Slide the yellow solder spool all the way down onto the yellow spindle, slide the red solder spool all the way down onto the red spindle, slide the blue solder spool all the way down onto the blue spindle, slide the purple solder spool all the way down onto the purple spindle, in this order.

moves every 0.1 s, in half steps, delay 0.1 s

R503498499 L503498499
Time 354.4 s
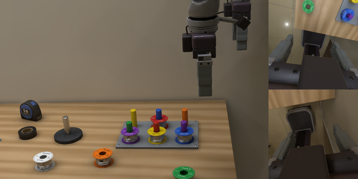C523 R571593542501600500512500599094e590469534 L529591464499600500512500599094e569479448

B502502506
R501498498 B507508521
B513515539
B516519549
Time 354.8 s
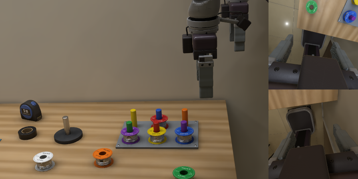C523 R566593537501600499508501600094e587469531 L528591459499600500508501600094e569479444

B516519549
L500500496 B513515539
B508509523
hold
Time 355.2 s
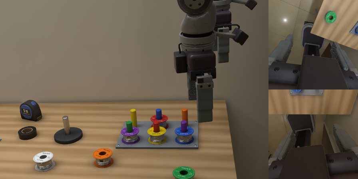C523 R550593518502600501495500600094e572469516 L522592434500600501495499600094e566479427

hold
hold
hold
hold
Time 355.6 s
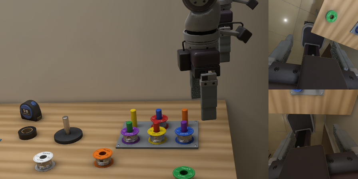C523 R551593519501600500495500600094e571469514 L524591436499600500494500600094e566478426

hold
hold
hold
hold
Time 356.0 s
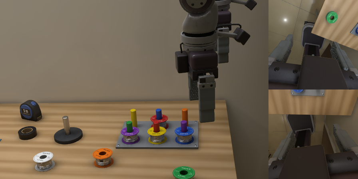C523 R550593518501600500495500600094e571469514 L523591435499600500494500600094e565479426

R480512495499490506488
R454528488497482510500
R434540484496478511500
R419548480496478511500
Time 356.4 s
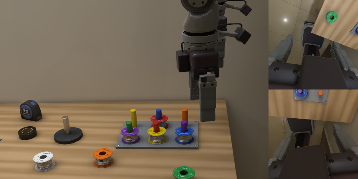C523 R544597517497600498486501599094e568472514 L523591435499600500494500600094e565479426

R413552479495478513500
R411552478494478515500
R413550479496478516500
R413550479497478514500
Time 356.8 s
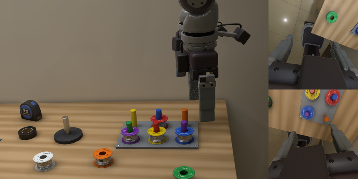C523 R525609513489599494470503595082e558485514 L523591435499600500494500600094e566478426

R415556480495478513500
R421564481494478515500
R436574483494478515500
R452584487496478516500
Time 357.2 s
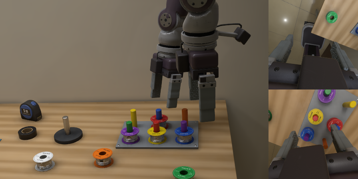C523 R507623509482598488454503589082e551503513 L523591435499600500494500600094e566478426

R474590493496478516500
R490590497497480514500
R499574497497488510500
R503554499
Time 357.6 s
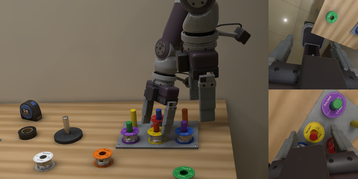C523 R502643508477596482441501581082e551525514 L523591435499600500494500600094e566478426

R503526499
hold
R501498498
hold
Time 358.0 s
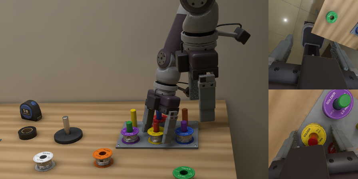C523 R502648508475595481441501581082e552533514 L523591435499600500494500600094e566478426

R503498499500500500460
R503498499500500500460
R503498499500500500460
R503498499500500500490
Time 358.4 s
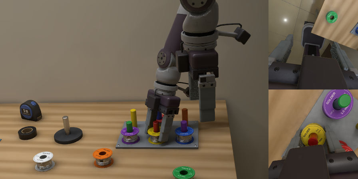C523 R502648508475595481441500581054e552533514 L523591435499600500494500600094e566478426

R503496499500500500490
R503480499500500500490
R501460498
R501434498
R503416499
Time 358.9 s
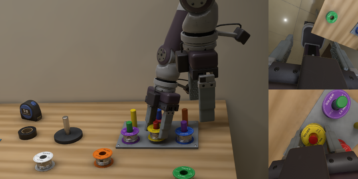C523 R502644508475595481441501581054e552529514 L523591435499600500494500600094e566478426

R504420500
R501434503
R489458516500500500500
R474476534
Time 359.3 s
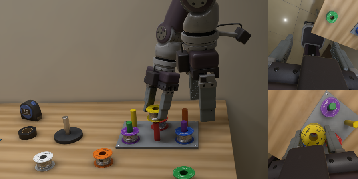C523 R502629508475595481441500581054e554515514 L523591435499600500494500600094e566478426

R463490550
R455498560
R453506563
R456512562
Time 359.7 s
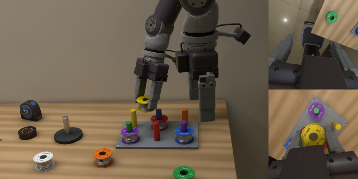C523 R495626518476595481441501580054e551516520 L523591435499600500494500600094e566478426

R464518553
R471522539
R484514521
hold
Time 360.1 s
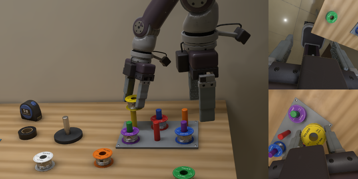C523 R486631530476595481441501580054e547526527 L523591435499600500494500600094e566478426

hold
hold
hold
hold
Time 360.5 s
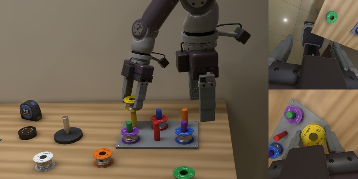C523 R486632531475595481441500581054e547527527 L523591435499600500494500600094e566478426

R504494497
R505494496
hold
hold
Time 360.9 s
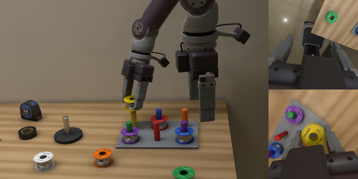C523 R486631531475595481441500581054e547526527 L523591435499600500494500600094e566478426

hold
R500504500
R499514502
R502522501
R503530499
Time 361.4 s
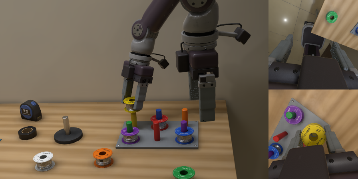C523 R486633531475595481441501581054e547528527 L523591435499600500494500600094e566478426

R503548499
R501560498
R503556499
R503538499
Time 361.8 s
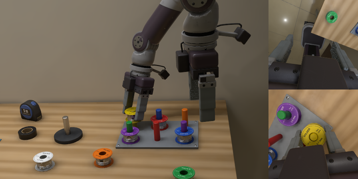C523 R486643531476595481441501581054e547539528 L523591435499600500494500600094e566478426

R503516499
hold
hold
hold
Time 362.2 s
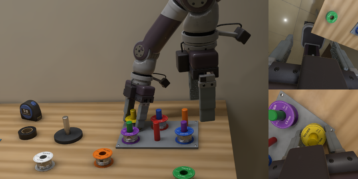C523 R486649531475595481441500581054e547544528 L523591435499600500494500600094e566478426

R504500497500500500523
hold
R501498498
hold
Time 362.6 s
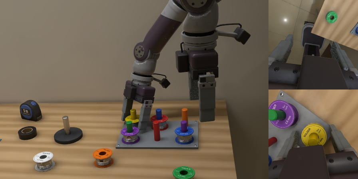C523 R486649531475595481441501581077e547544527 L523591435499600500494500600094e566478426

R503494499
R503474499
R503452499
R506428497
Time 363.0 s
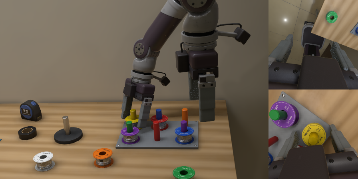C523 R486646531475595481441500581077e547542528 L523591435499600500494500600094e566478426

R518414496
R546428491
R571456487
R581496486
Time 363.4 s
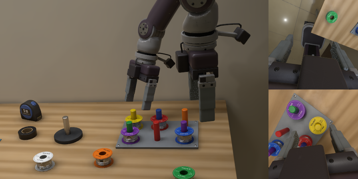C523 R492631530474595482441500581077e549525527 L523591435499600500494500600094e566478426

R576534487
R550564493
R523578497
R508568498
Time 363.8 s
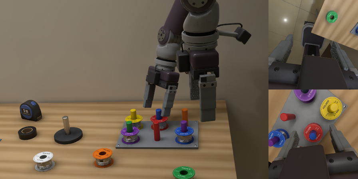C523 R505640528475595481441501581077e555524527 L523591435499600500494500600094e566478426

R504546497e488540500
R503522499502500501500e493520501 Le500502500
hold
hold
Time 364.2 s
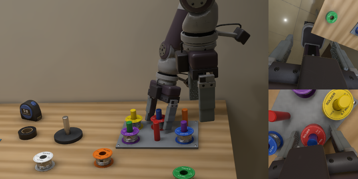C523 R505649528475595481441501581077e553534527 L523591435499600500494500600094e566479426

hold
R501498498500500500489
hold
hold
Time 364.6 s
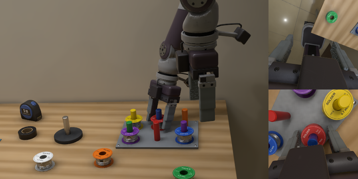C523 R505649528475595481441500581066e554534527 L523591435499600500494500600094e566479426

R504496497
R504496497500500500460
R501496498500500500460
R501498498500500500490
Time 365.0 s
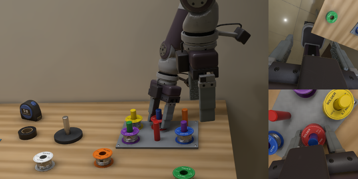C523 R505649527476595481441501581054e554534527 L523591435499600500494500600094e566479426

R503498499500500500490
R503494499500500500490
R503480499
R503460499
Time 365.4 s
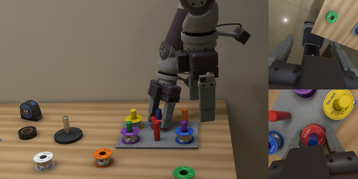C523 R505648527476595481441501581054e554533527 L523591435499600500494500600094e566479426

R504434497
R504416497500500500500
R502420497
R501436494
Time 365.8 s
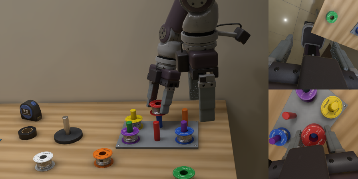C523 R505634528475595482441500581054e555522527 L523591435499600500494500600094e566479426

R498458476
R494478453
R493494434
R491506426
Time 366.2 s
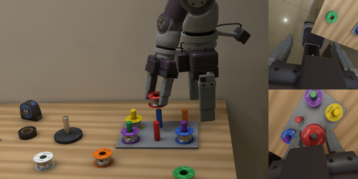C523 R504627521475595482441500581054e555513523 L523591435499600500494500600094e566479426

R494520433
R495526447
R496518470
R500504491
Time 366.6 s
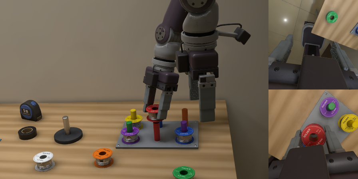C523 R502631508476595482441500581054e553516515 L523591435499600500494500600094e566479426

hold
hold
hold
hold
R502506501
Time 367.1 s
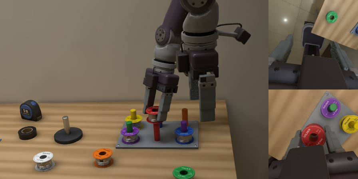C523 R502632508475595482441500581054e553517514 L523591435499600500494500600094e566479426

R502514501
R503522499
R503528499
R503548499
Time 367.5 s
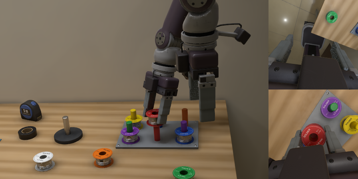C523 R502635508476595482441500581054e552520514 L523591435499600500494500600094e566479426

R502562501
R502554501
R502536501
R503516499
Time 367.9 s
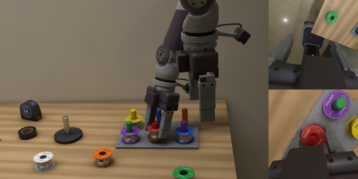C523 R502647508476595481441501581054e551531514 L523591435499600500494500600094e566479426

hold
hold
hold
R503502499500500500523
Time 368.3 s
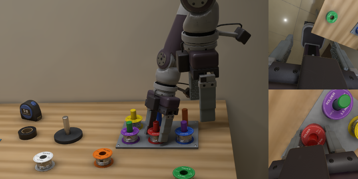C523 R502649508475595482441500581054e552534514 L523591435499600500494500600094e566479426

hold
R501498498
hold
R503494499
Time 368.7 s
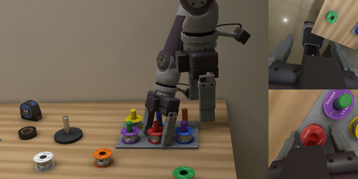C523 R502649508475595481441500581077e552534514 L523591435499600500494500600094e566479426

R503476499
R503452499
R507426499
R518416496
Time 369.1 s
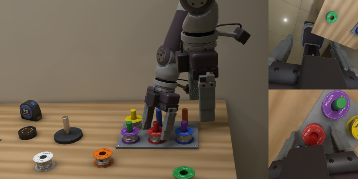C523 R502644508475595482441500581077e552529514 L523591435499600500494500600094e566479426

R546430491
R571458487
R583496487
R578532488
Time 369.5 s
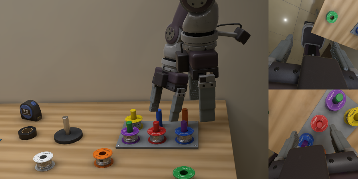C523 R511630507475595482441500581077e560515513 L523591435499600500494500600094e566479426

R551564492
R524578495
R510568499e496564500 Le500498500
R504548500e495546502 Le498498499
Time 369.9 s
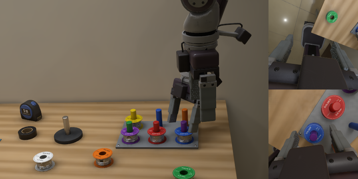C523 R522642505475595481441500581077e566525512 L523591435499600500494500600094e566479426

R502522501e496522500
R503504499
hold
hold
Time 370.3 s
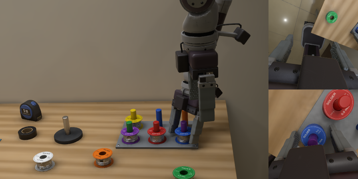C523 R522649505476595481441501581077e566530512 L523591435499600500494500600094e566478426

hold
hold
R502500501
hold
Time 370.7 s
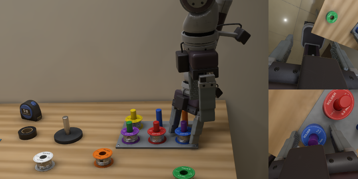C523 R522649505475595481441500581077e566531512 L523591435499600500494500600094e565478426

R502498501
hold
hold
R501498498500500500489
R502498497500500500460
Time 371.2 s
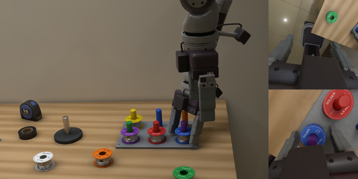C523 R522649505475595481441500581077e566531512 L523591435499600500494500600094e565478426

R504498497500500500460
R504498497500500500490
R503498499500500500490
R503494499500500500490
R503480499
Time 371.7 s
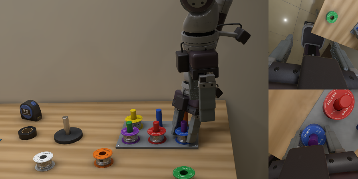C523 R522649505476595481441500581054e566531512 L523591435499600500494500600094e565478426

R501460498
R501434498
R503416499
R503420499
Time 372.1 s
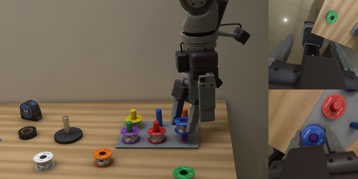C523 R522638505475595482441500581054e567523512 L523591435499600500494500600094e565478426

R502436501
R490460517
R476478535
R463492550
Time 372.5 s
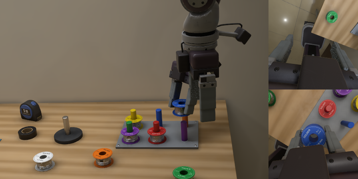C523 R520627507475595481441500581054e567510513 L523591435499600500494500600094e565478426

R455498560
R455506564
R456512562
R462518552
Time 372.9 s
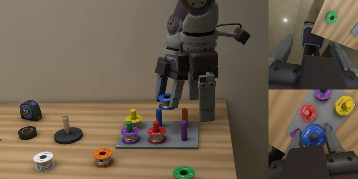C523 R511628520476595481441501580054e560512521 L523591435499600500494500600094e565478426

R471522539
R486514522
hold
hold
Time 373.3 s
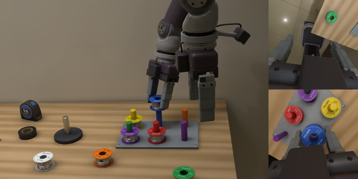C523 R505632528476595481441501581054e556518526 L523591435499600500494500600094e566478426

hold
hold
hold
hold
R502496497
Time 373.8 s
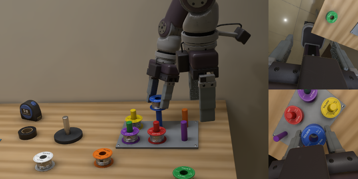C523 R505632527476595481441501581054e556518526 L523591435499600500494500600094e566478426

hold
hold
hold
R502504501
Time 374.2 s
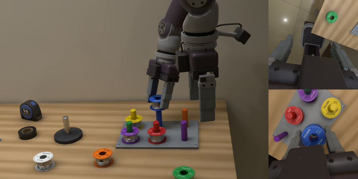C523 R505632527476595481441501581054e556518526 L523591435499600500494500600094e566478426

R502514501
R502522501
R503530499
R501548498
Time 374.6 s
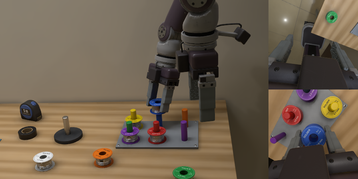C523 R505636528476595481441501581054e555521527 L523591435499600500494500600094e566478426

R501562498501500503500
R503554499
R503536499
R503516499
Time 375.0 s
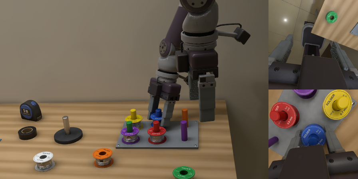C523 R505648527475595481441501581054e555533527 L523591435499600500494500600094e566478426

hold
hold
hold
R503500499500500500523
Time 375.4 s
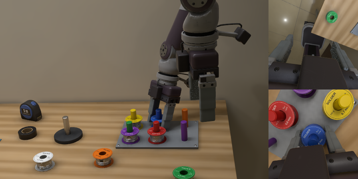C523 R505649527475595481441500581054e555535527 L523591435499600500494500600094e565478426

hold
hold
hold
R501492498
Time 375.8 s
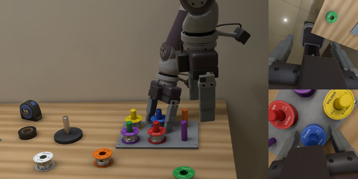C523 R505649528475595481441500581077e555535527 L523591435499600500494500600094e565478426

R501470498
R499444497
R491420491
R479410479e486420488 Le498500499
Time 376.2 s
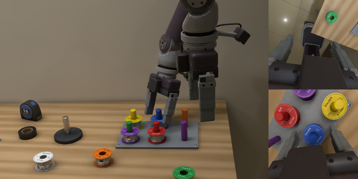C523 R505641527475595481441500581077e555529527 L523591435499600500494500600094e565478426

R454432459
R432468441
R420498435
R422518438
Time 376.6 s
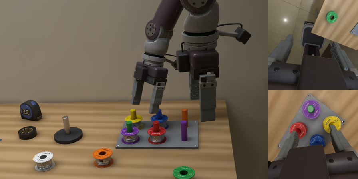C523 R493630518475595482441500581077e550519521 L523591435499600500494500600094e565478426

R446552456
R474580476
R491576491499500502500
R499554497
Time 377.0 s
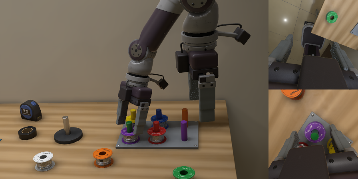C523 R483644511476595482441501581077e544534516 L523591435499600500494500600094e565478426

R503528499
R503508499
hold
hold
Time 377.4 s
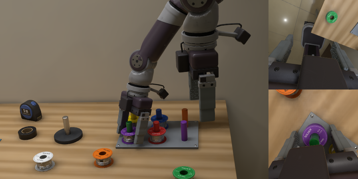C523 R483649511475595481441500581077e544543515 L523591435499600500494500600094e565478426

hold
hold
R502498501
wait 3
R502498501500500500489
R502496501500500500460
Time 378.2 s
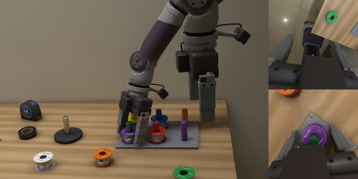C523 R483649511475595482441500581077e544543516 L523591435499600500494500600094e565478426

R502496501500500500460
R501496498500500500490
R501496498500500500490
R503494499500500500490
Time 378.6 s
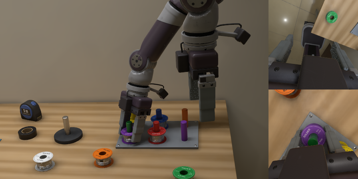C523 R482649511475595481441500581054e544543516 L523591435499600500494500600094e565478426

R503480499
R503460499
R503434499
R503414499
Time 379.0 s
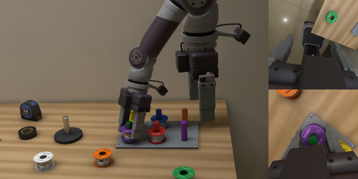C523 R482645511475595481441500581054e544539516 L523591435499600500494500600094e565478426

R503418499
R508434498
R524458495
R545476493
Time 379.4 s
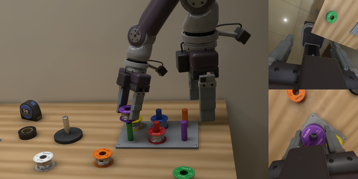C523 R483629511475595482441500581054e545523516 L523591435499600500494500600094e565478426

R568488490
R583496487
R594502484
R598506484
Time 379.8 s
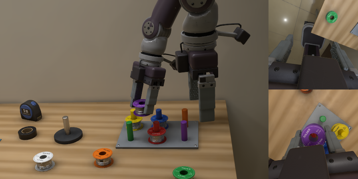C523 R495626509475595481441500581054e551514515 L523591435499600500494500600094e565478426

R596512485
R586514486
R570518489
R553520491
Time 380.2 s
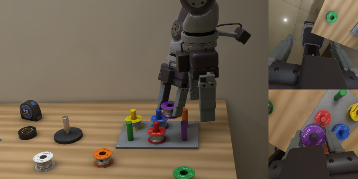C523 R515629506475595481441500581054e563512513 L523591435499600500494500600094e565478426

R532512495500500500500
hold
R503498499
hold
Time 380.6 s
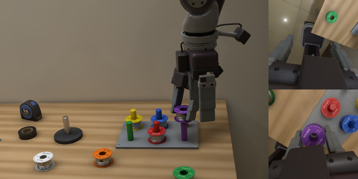C523 R522631505475595481441500581054e568514512 L523591435499600500494500600094e565478426

hold
hold
R503506499
R503516499
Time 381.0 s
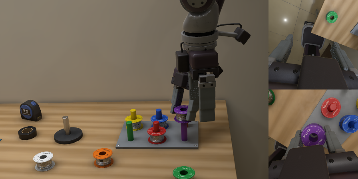C523 R522632505475595481441500581054e568514512 L523591435499600500494500600094e565478426

R500522500
R500530500e487526499
R502548501
R503562499
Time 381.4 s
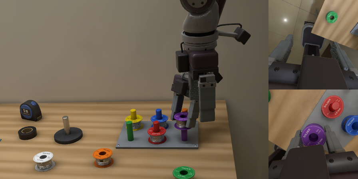C523 R522638505476595481441501581054e566519512 L523591435499600500494500600094e565478426

R503554499
R503536499
R503516499
R503502499
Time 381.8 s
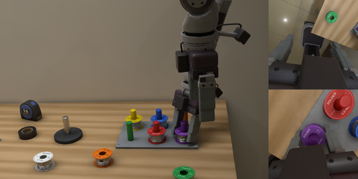C523 R522649505475595481441501581054e565530512 L523591435499600500494500600094e566478426

hold
hold
R502502501500500500523
hold
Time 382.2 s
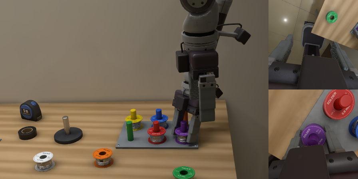C523 R522649505475595481441501581054e565531512 L523591435499600500494500600094e566479426

hold
hold
R503494499
R503476499
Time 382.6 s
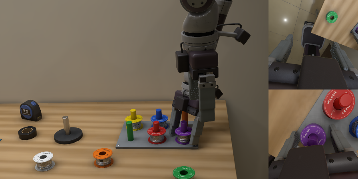C523 R522649505475595481441501581077e565531512 L523591435499600500494500600094e566479426

R503456499
R501434498
R504416497500500500517
R505410498
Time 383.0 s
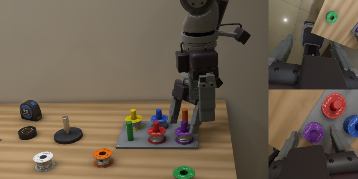C523 R522638505475595481441500581077e567523512 L523591435499600500494500600094e566479426

R510410499
R517414498
R523420499
R523436499e512436500 Le500500500
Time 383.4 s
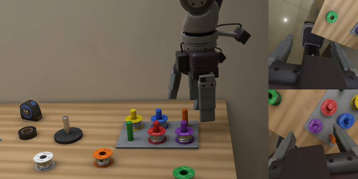C523 R524620505474595482441500581094e571505512 L523591435499600500494500600094e566479426

R519456499
R510478499
R505494498
hold
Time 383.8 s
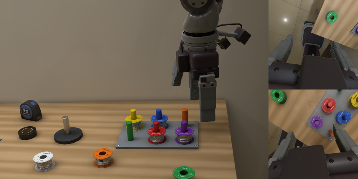C523 R527612505475595481441500581094e574495512 L523591435499600500494500600094e565479426

hold
hold
hold
hold
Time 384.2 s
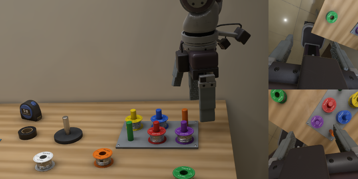C523 R527612505475595481441500581094e573495512 L523591435499600500494500600094e566479426

hold
hold
hold
hold
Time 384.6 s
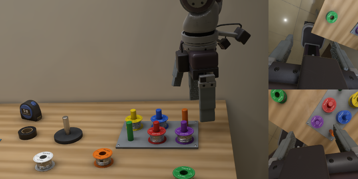C523 R527612505475595481441501581094e573495512 L523591435499600500494500600094e566479426

done
